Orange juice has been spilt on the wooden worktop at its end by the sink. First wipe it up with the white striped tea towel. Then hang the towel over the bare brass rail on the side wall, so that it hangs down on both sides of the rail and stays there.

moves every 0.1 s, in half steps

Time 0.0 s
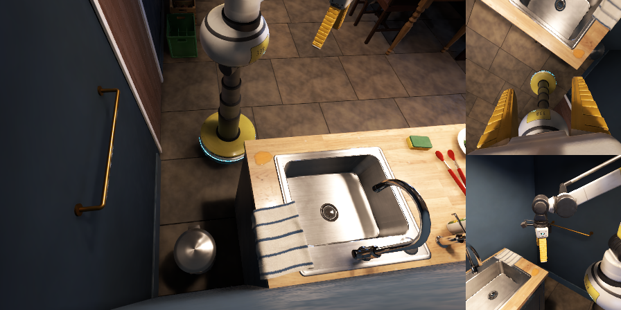C562 R586627430500600500439500421111e521522508

hold
R500502500
R500510500e500510500
R500522500e500524500
R500534500e498536501
R500542500e500542500
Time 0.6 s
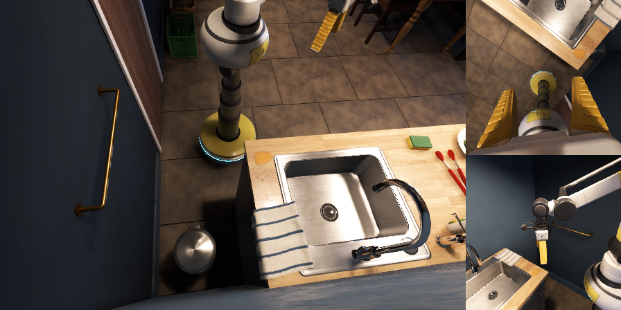C562 R586631430500600500439500421111e521526508

R500550500e501544497
R500556500e505544496
R500550500e503544497
R500544500e500544500
R500542500e500544500
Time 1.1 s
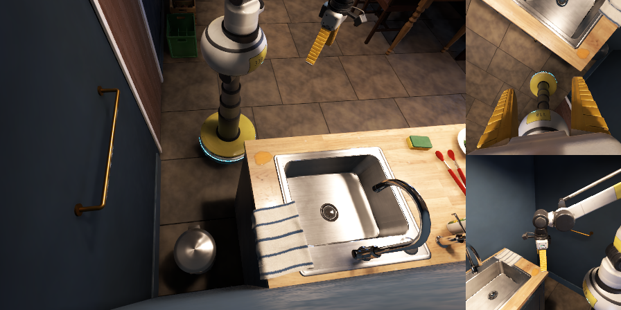C562 R586644430500600500439500421111e521537507

R500544500e500544500
R500542500e498544501
R500542500e500542500
R500540500e500542500
R500544500e500544500
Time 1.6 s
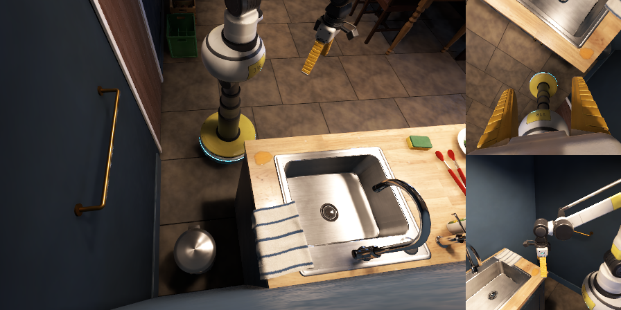C562 R586655431500600500439500421111e521548507

R500544500e500544500
R500544500e500544500
R500544500e500544500
R500542500e500544500
R500542500e498542501
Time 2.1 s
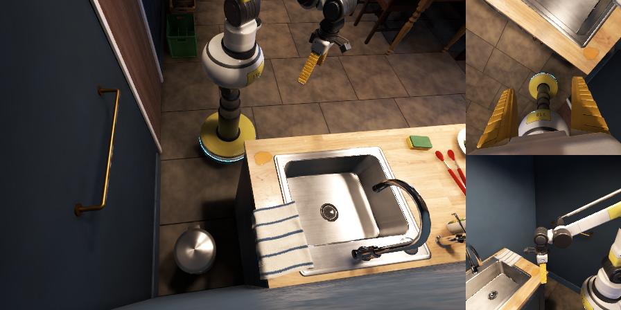C562 R586667430500600500439500421111e521560507

R500542500e500542500
R500542500e500542500
R500542500e498544501
R500536500e497544503
R500526500e496538506
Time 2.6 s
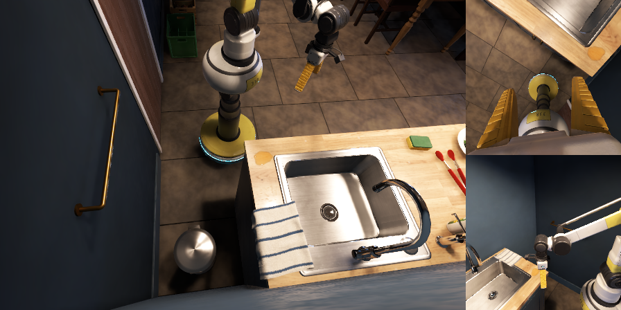C562 R586677430500600500439500421111e521571507

R500516500e497524503
hold
hold
hold
hold
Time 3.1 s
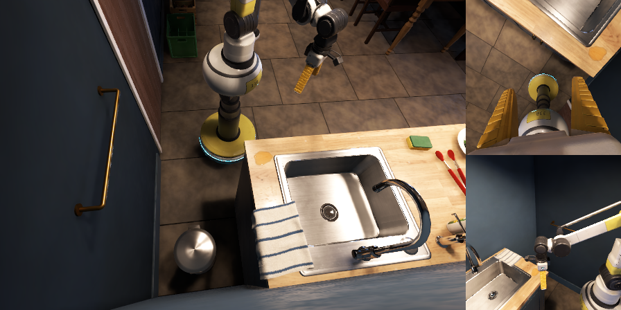C562 R586679430500600500439500421111e521574508

R500500500
R497504491500502500500
R491512469500506500500
R486522444500510500494
R478530418497514499500
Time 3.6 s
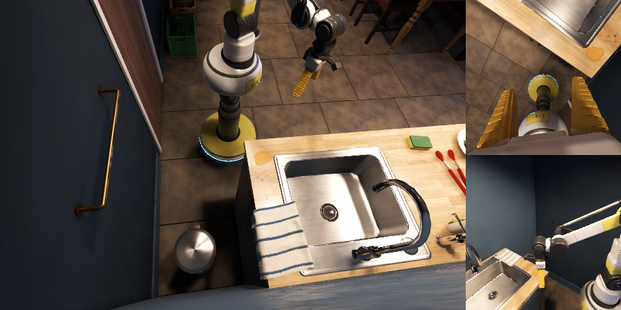C562 R585681424500600500436501424111e524574504

R474534407497516499490
R471534400497518499500
R471536400498518501496
R472536402496518501500
R472536402496518500496
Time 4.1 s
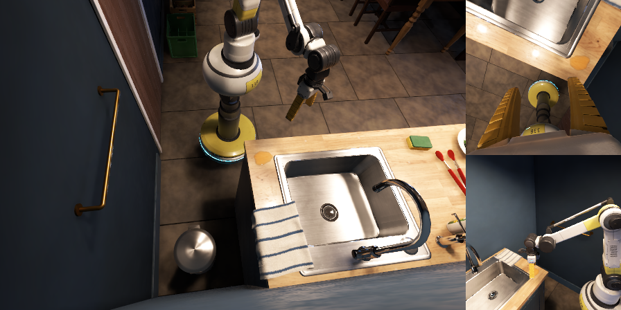C562 R578690399501600499425500434097e532578485

R472536402496518500500
R473536397496518500496
R474536401496518500500
R472536402496518500496
R472536402496518500500
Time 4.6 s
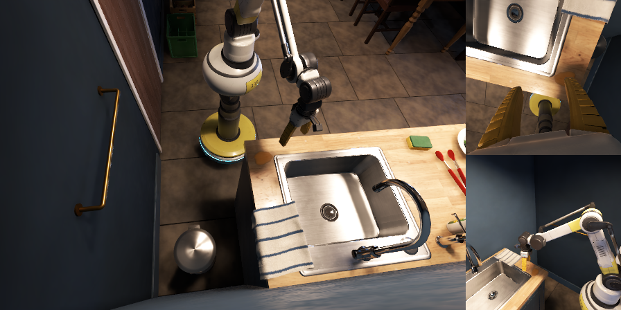C562 R572700373502600497415500447087e536587466

R472536402496518500495
R472536402497518499500
R474536401497518499496
R473536399496518500500
R472536402496516501495
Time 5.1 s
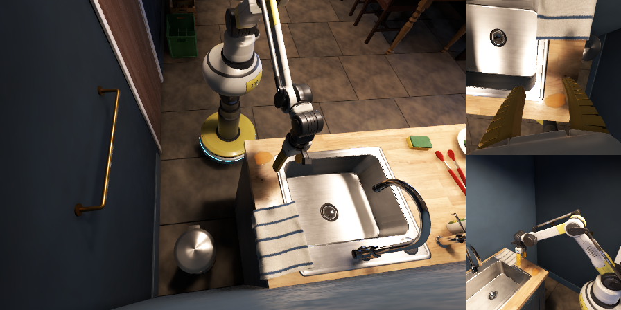C562 R565709347502600495408500462079e537601447

R471536400496516500500
R474538401496518500496
R475540405496518500500
R476546413496516500500
R480552429
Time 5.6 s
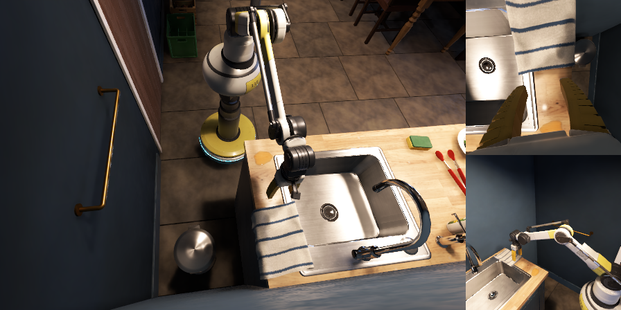C562 R559720322502600493403500476071e536623429

R485558442
R488562451
R489560459
R493548470
R498530482
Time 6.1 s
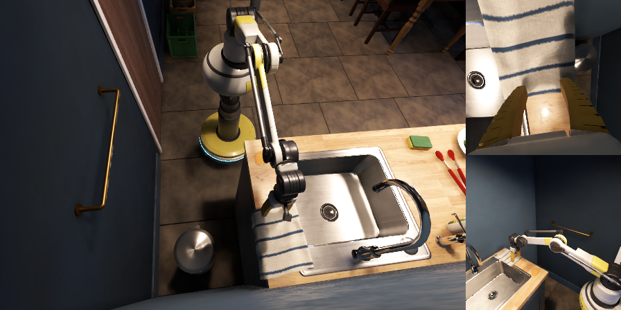C562 R555735310502600493403500477071e535645421

hold
hold
R500500500500502500500
R500500500
hold
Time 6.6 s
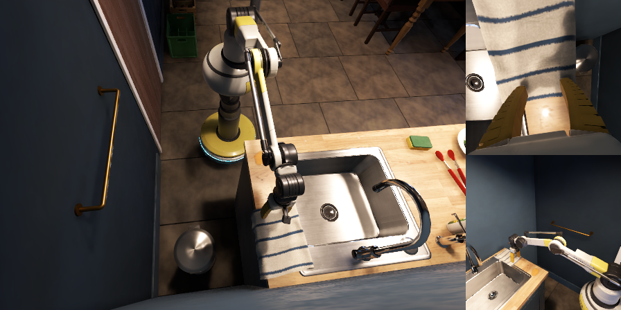C562 R555736309502600493402500478071e535648420

R498500501
R497504499
R494508496
R492510496
R492510496
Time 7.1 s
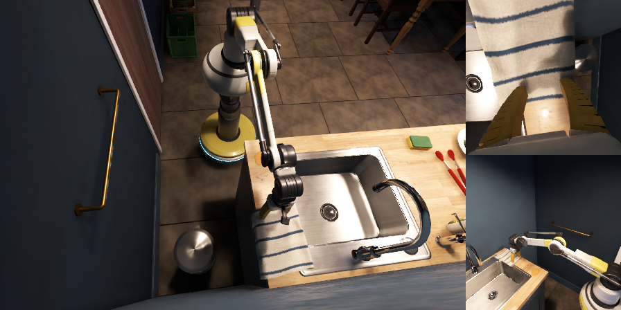C562 R554738308502600493402500478071e535649420

R495510498
R497510497
R499500498
hold
R500502500
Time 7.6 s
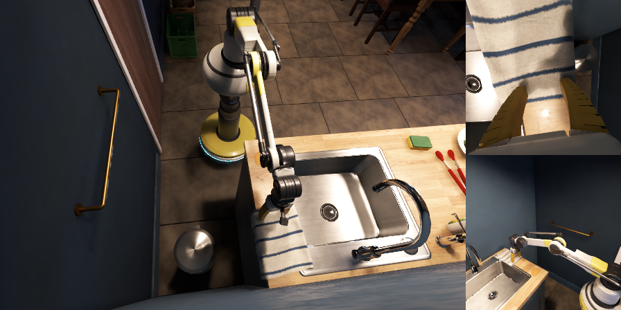C562 R554738308502600493402500478071e534650419

hold
hold
hold
hold
hold
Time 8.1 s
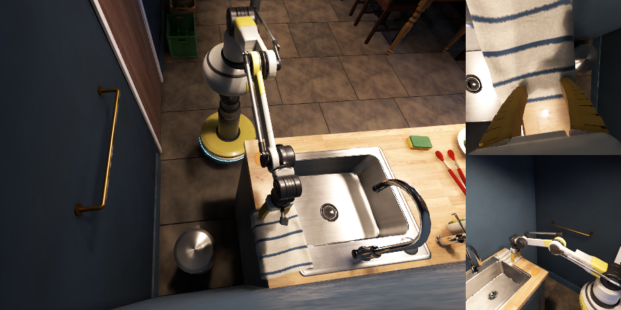C562 R554738308502600493402500478071e534650419

hold
hold
hold
R499502498
R497506499
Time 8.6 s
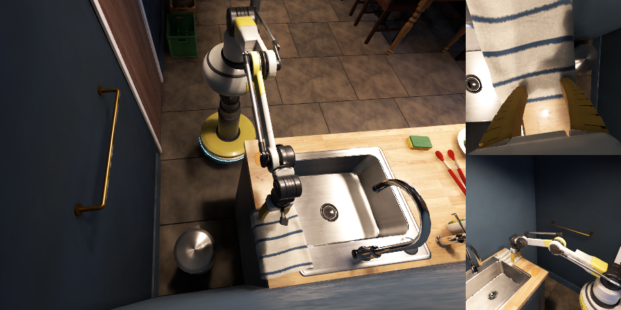C562 R554738308502600493402500478071e534650419

R498506501500500500490
hold
R500506500500500500490
hold
R499506498498500501490
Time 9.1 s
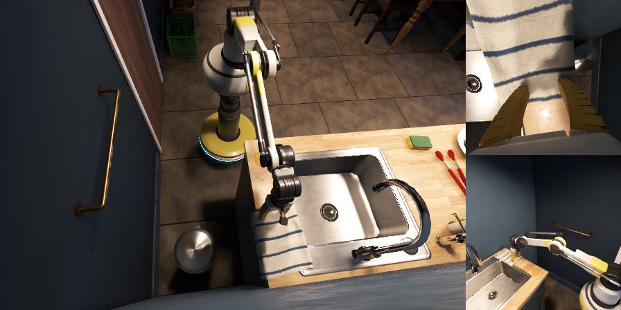C562 R554738308502600493402500478062e534650419

R499506498498500501490
R500506500500500500490
R499506498500500500490
R499506498500500500490
R500506500500500500490
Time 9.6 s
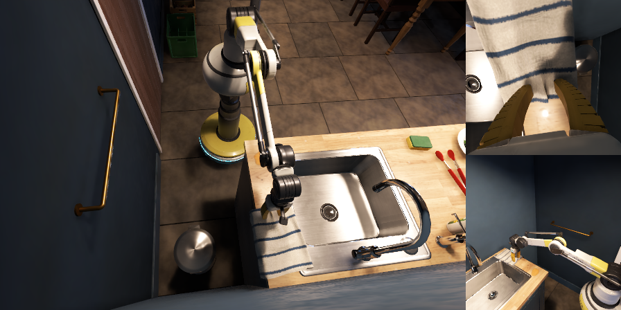C562 R553738308502600492402500478045e534650419

R500506500500500500490
R499506498500500500490
R501506497500500500490
R500508500500500500490
R501506502500500500490
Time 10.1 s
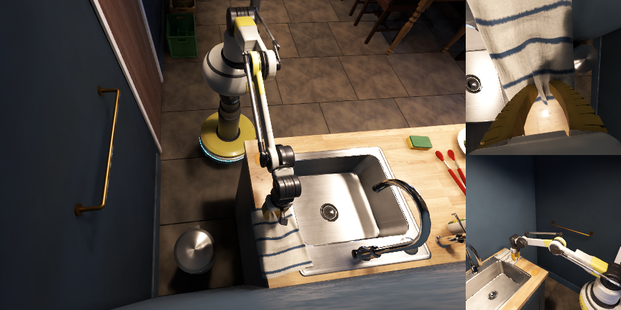C562 R554738308502600492402500478026e534650419

R500506500500500500490
R500504500500500500490
R500504500500500500491
R500504500500500500494
R500504500500500500495
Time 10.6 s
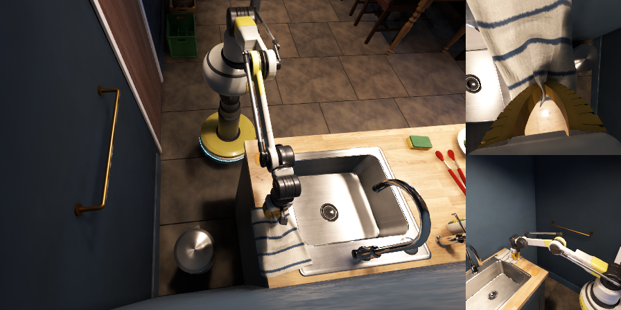C562 R554739308502600492402500478005e534650419

hold
hold
hold
hold
hold
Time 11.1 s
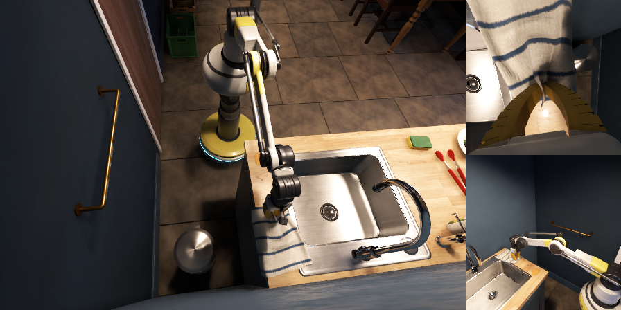C562 R554739308502600492402500478004e534650419

hold
hold
hold
R500502500
R500504517
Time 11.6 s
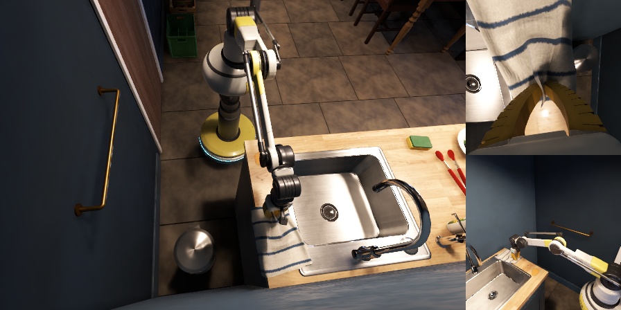C562 R554739308502600492402500478004e534650419

R497504539501502502500
R495504568503504501500
R495506589504506500500
R493506601506506500500
R493508603507506502490
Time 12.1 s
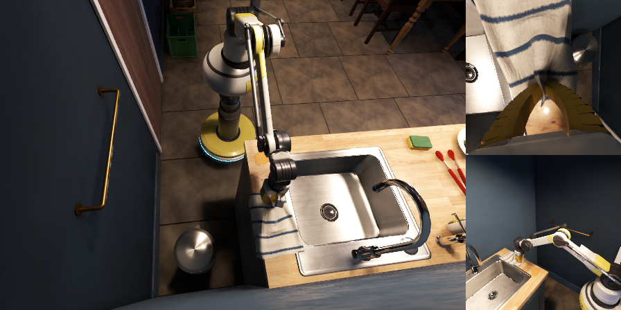C562 R552739326501600493402500482004e534628426

R494508605509506501500
R495506606509506501500
R493506603507506502500
R494506605507506502500
R485506593
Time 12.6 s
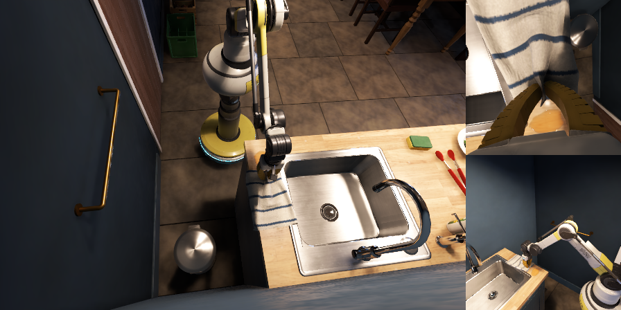C562 R549739352500600497401500487003e533612436

R475506577506504500500
R484506559
R502504551
R526504542
R543506535
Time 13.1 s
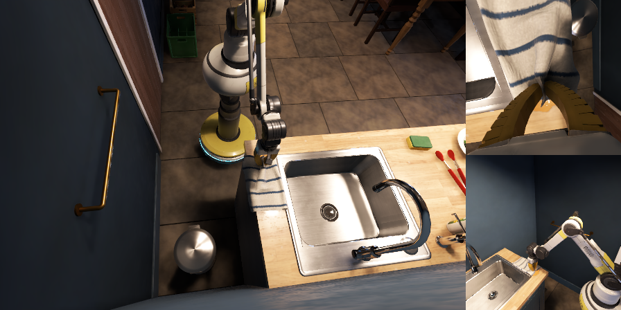C562 R548739367500600499401500489003e533605442

R535506530
R512504527
R479504525
R457504522
R465504521
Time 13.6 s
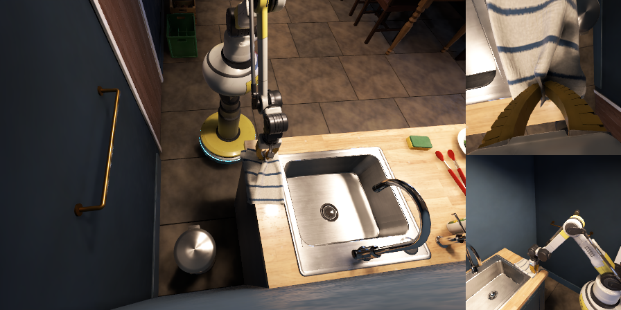C562 R548739374500600499401500489003e533602445

R490504525
R521504528
R542504532
R531504531
R505504532
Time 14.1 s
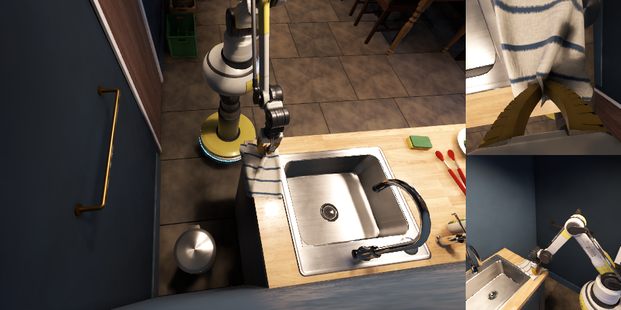C562 R551739381500600499401500489003e535600448

R485504529
R479504523
R483504513
hold
R496504501501500502500
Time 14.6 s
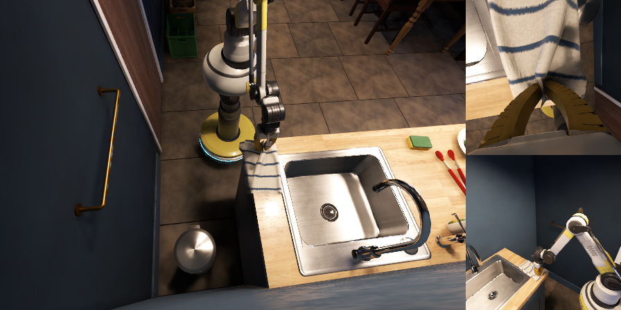C562 R548739386500600500401500489003e533598449

hold
hold
hold
hold
R496480500500504500500
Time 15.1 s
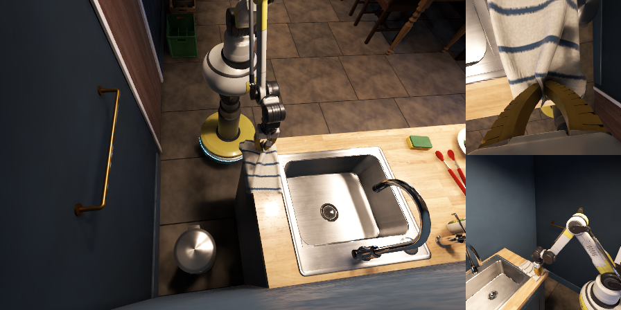C562 R548739386500600500401500488003e533598449

R493452498500510500500
R489420500500514500500
R489400500500518500500
R487392500500520500500
R487390499500520500500
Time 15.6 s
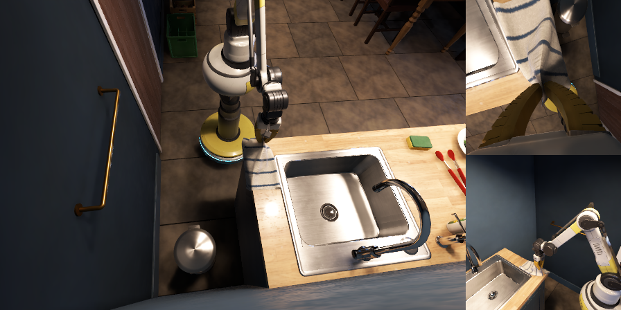C562 R545718385500600500400500502002e529587463

R484390497500520500500
R480392497500522500500
R469394497498522501500
R458400496498522501500
R442406494495526504500
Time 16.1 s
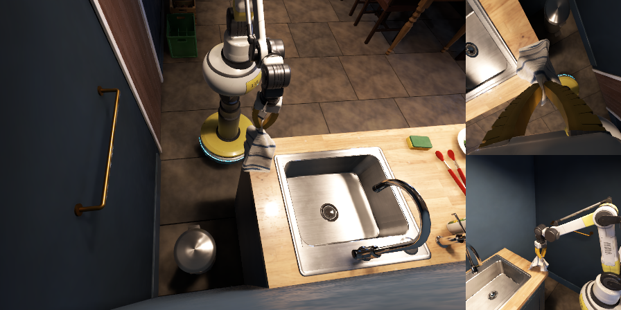C562 R539691385500600500402500520002e524579481

R429414492492530507500
R420426491488530509500
R411432490486530509500
R403440491486528509500
R400446490489528510500
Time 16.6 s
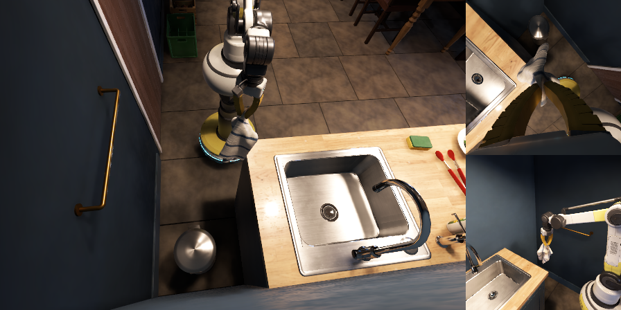C562 R518672382493599492411497545002e519576492

R398448489489528510500
R400450488489528510500
R398448489489528510500
R400450490489528510500
R400450490489528510500
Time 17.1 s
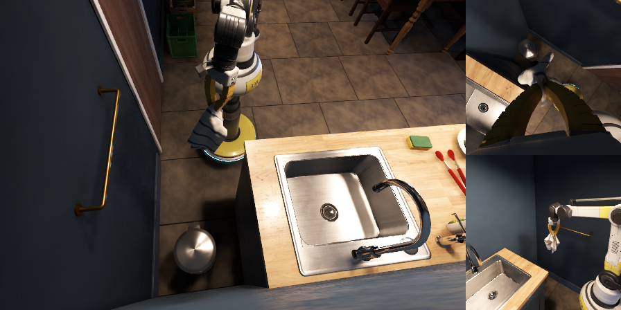C562 R492658379483598486425497566002e517575496

R400452490489528510500
R396452489487528511500
R396456489489528510500
R394458490489528510500
R394462490492526512500
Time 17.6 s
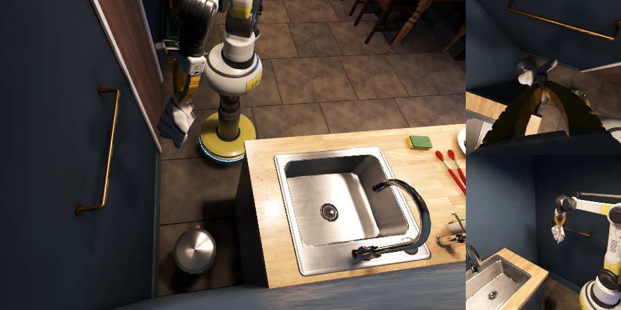C562 R465646376473595483444499583002e514576493

R394466490493526515500
R390468490495526517500
R389470488495526517500
R389474488495526515500
R390476490495526515500
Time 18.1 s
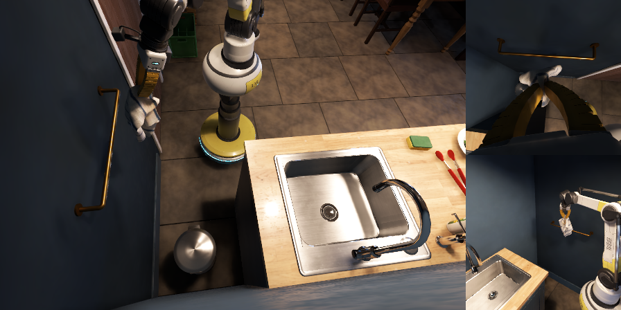C562 R437638373459590486464498593002e508578484

R390476490495526517500
R390476490495526517500
R396478489495524517500
R414482491495520515500
R440488492495514510500
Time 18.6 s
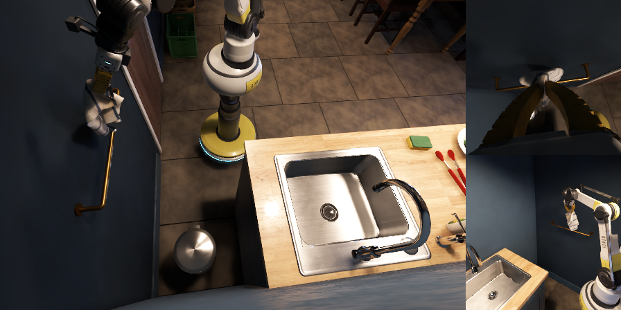C562 R411632370446584493485499599002e498584472

R471492496498508505500
R491498499
hold
hold
R500500500501500502500
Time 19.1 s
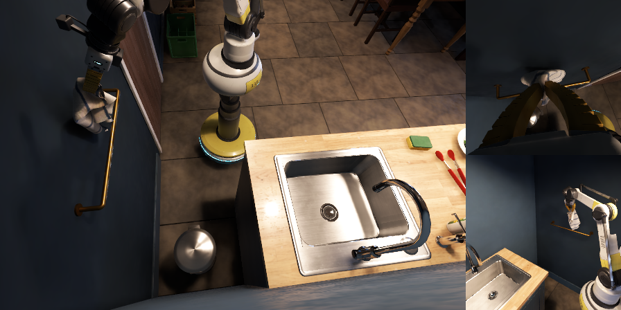C562 R407631370444583494489500599002e497586470

hold
hold
hold
hold
hold
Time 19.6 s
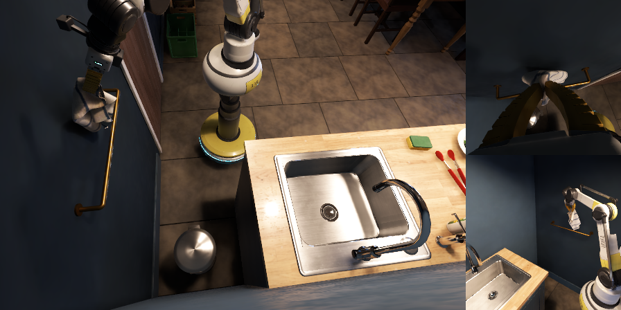C562 R407631369444583494489499599002e497586470

hold
hold
hold
hold
hold
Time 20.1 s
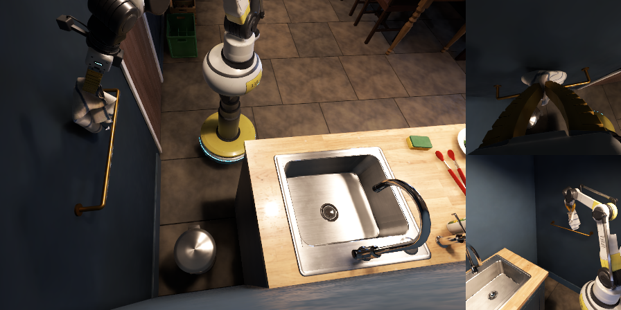C562 R407631369444583494489499599002e497586470

hold
hold
hold
hold
hold
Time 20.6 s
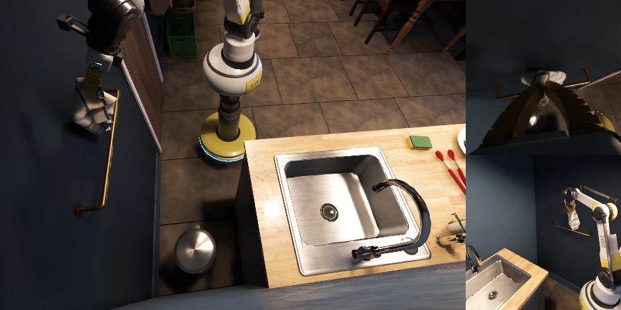C562 R407631369444583494489499599002e497586470

hold
hold
hold
hold
hold
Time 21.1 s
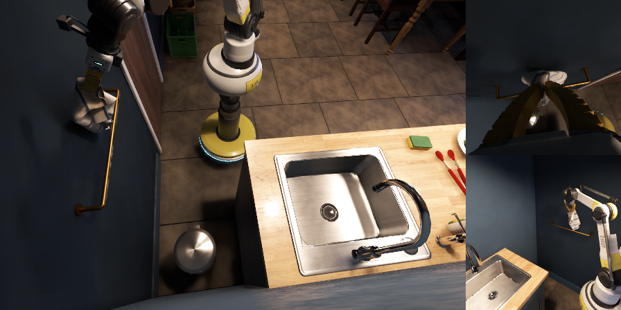C562 R407631369444583494489499599002e497586470

hold
hold
hold
hold
hold
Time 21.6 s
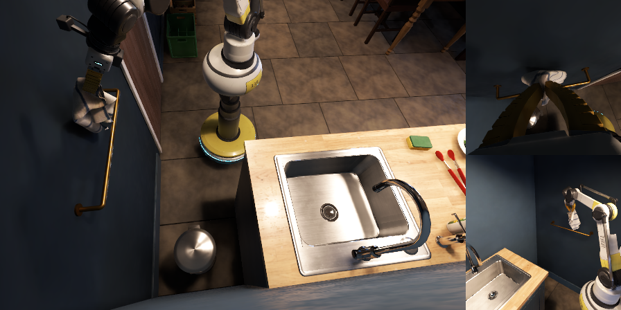C562 R407631369444583494489499599002e497586470

hold
hold
hold
hold
hold
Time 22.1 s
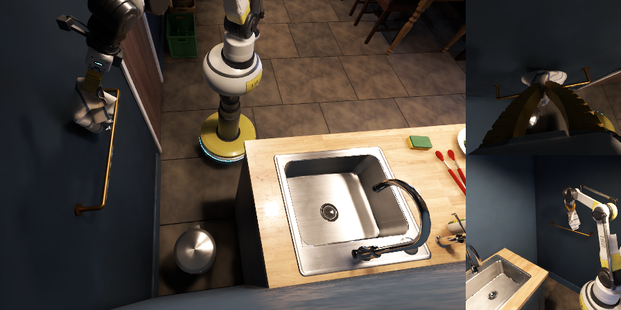C562 R407631369444583494489499599002e497586470

R486512497
R469526492
R452544486498498501500
R444558487
R454574491
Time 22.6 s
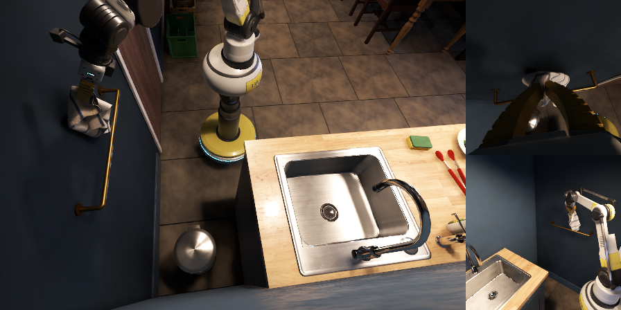C562 R398640367444582493488500599002e492589466

R470584494500498500500
R488590496
R500594500
R511586502
R520574501
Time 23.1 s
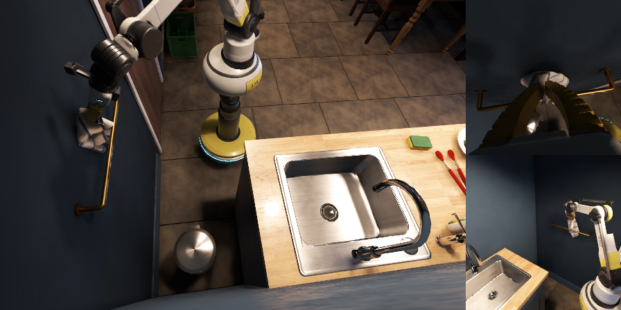C562 R395663366443582493487500599002e490592464

R527568503
R531566503500500500500
R533560503501500502500
R533552503500500504500
R531550503500502504500
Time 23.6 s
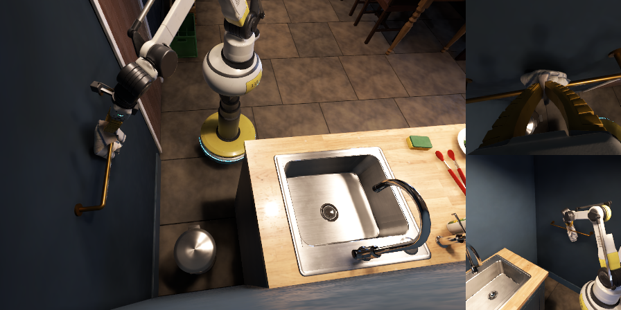C562 R402679367441581492487500599002e492592462

R534550505500502504500
R531548503499500509500
R527544503500500511500
R522544502499500513500
R515546501499500515500
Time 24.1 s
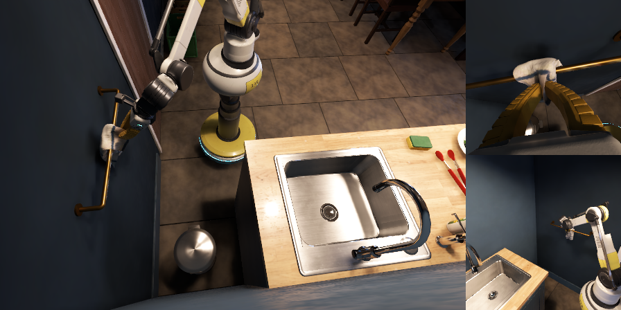C562 R410692368434575491487500599002e494593459

R504544499499500515500
R496540500499502515500
R491532499498502511500
R491524499499500509500
hold
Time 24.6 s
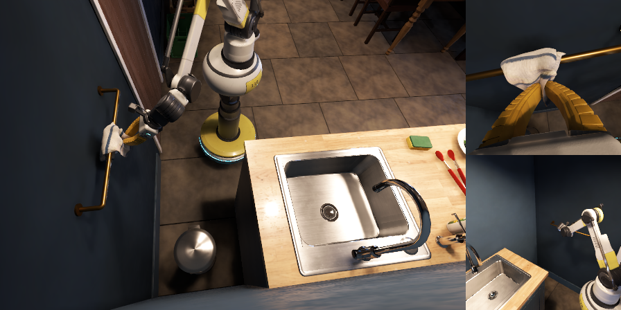C562 R409701368425566490487500599003e493598453

hold
hold
hold
hold
hold
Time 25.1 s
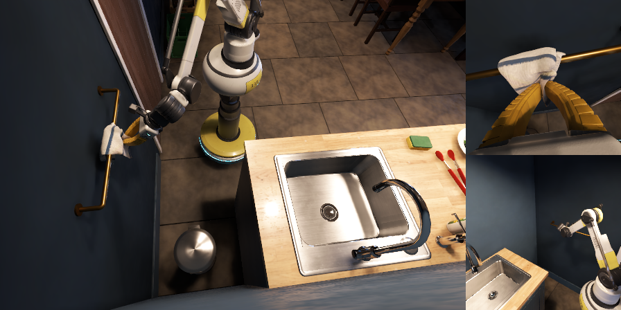C562 R409701368425565490487500599003e493598453

hold
hold
hold
hold
hold
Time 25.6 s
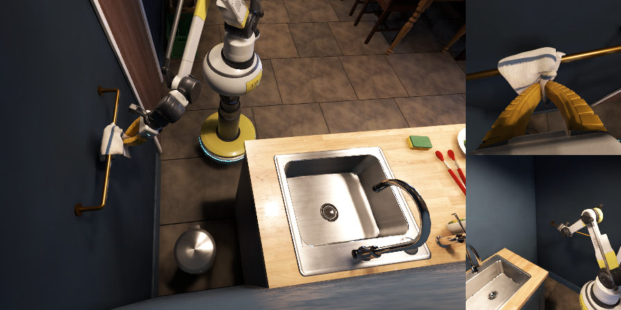C562 R409701368425565490487500599003e493598453

hold
hold
hold
hold
hold
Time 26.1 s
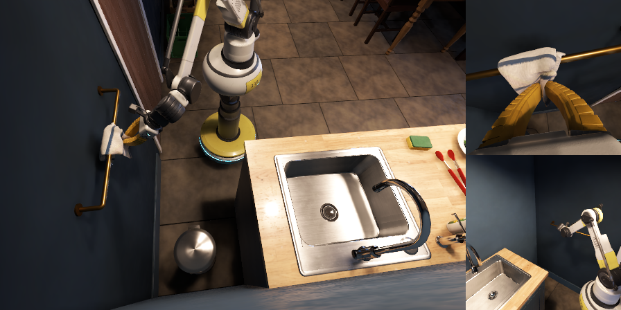C562 R409701368425565490487500599003e493598453

hold
hold
hold
hold
hold
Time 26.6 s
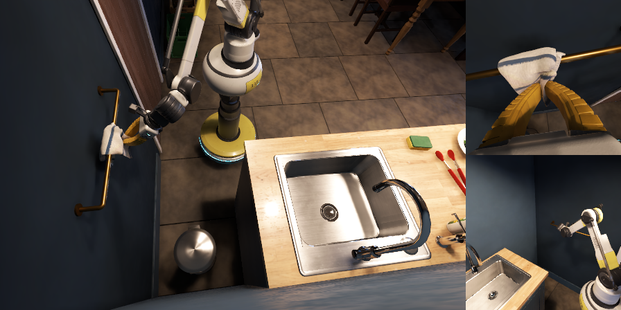C562 R409701368425565490487500599003e493598453

hold
R494510500
R487516500499502498500
R487516499
R491510499501500497540
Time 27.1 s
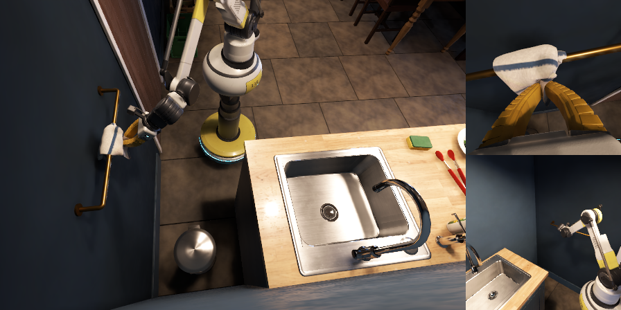C562 R407704368425566491488500599003e492600452

R496506501502500499540
R498502501500500500540
R499500498500500500540
R500500500500500500540
R500500500500500500535
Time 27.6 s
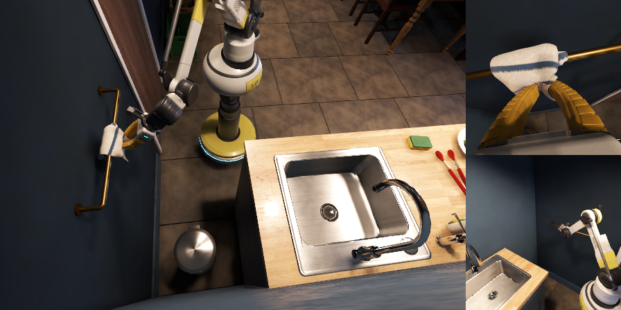C562 R407704368426566491488500599033e491600451

hold
hold
R503498501500500500507
R516490503
R536480504500500500505
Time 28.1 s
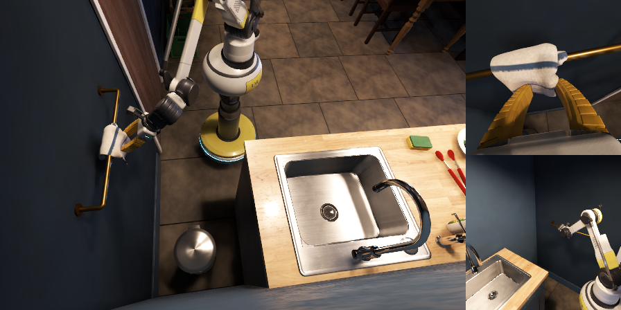C562 R408704368426566491488500599049e492599452

R558468506
R571460508500500500506
R577454508
R577454508500500500506
R577456508
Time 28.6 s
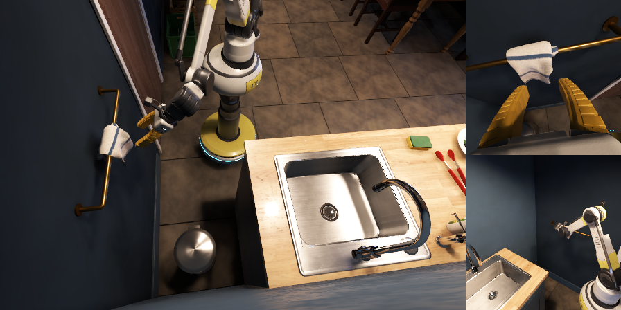C562 R425693370426566491487500599068e502591459

R573458507
R558466506
R542476504
R522488502
R506496500500500500503
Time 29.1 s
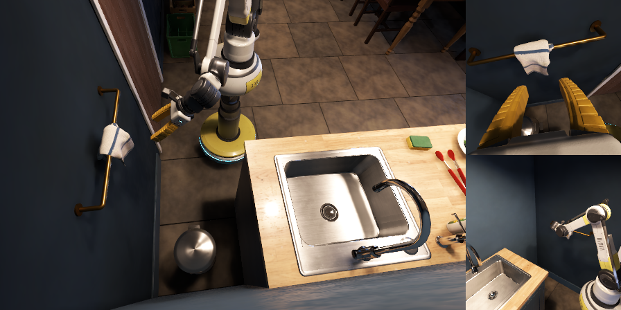C562 R439686372426566491488500599068e508586466

hold
hold
hold
hold
hold
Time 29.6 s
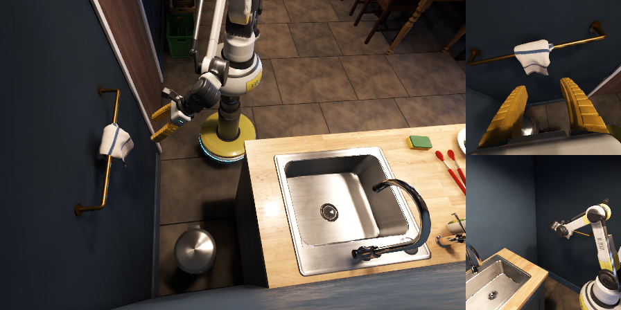C562 R439686372426566491487500599072e508586466

hold
hold
hold
hold
hold
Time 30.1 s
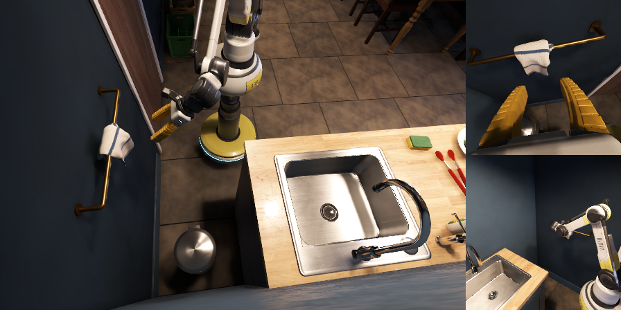C562 R439686372426566491487500599072e508586465

hold
hold
hold
hold
hold
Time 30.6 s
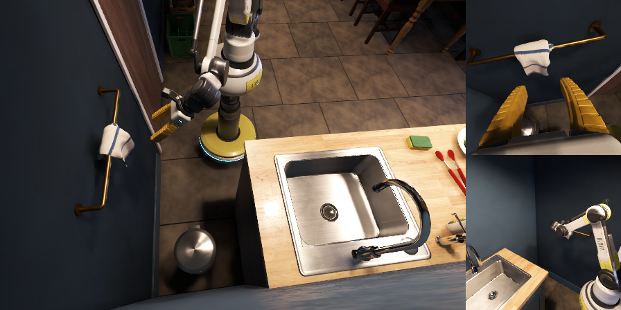C562 R439686372426566491487500599072e508586465

hold
hold
hold
hold
hold
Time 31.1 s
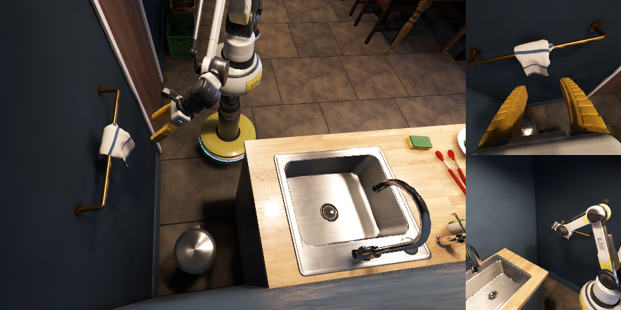C562 R439686372426566491487500599072e508586465

hold
hold
hold
hold
hold
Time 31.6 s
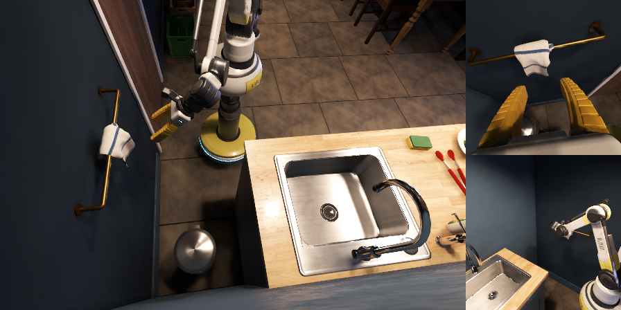C562 R439686372426566491487500599072e508586465

hold
hold
hold
hold
hold
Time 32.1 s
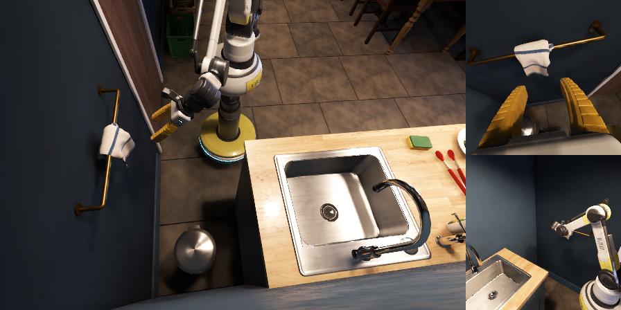C562 R439686372426566491487500599072e508586465

done
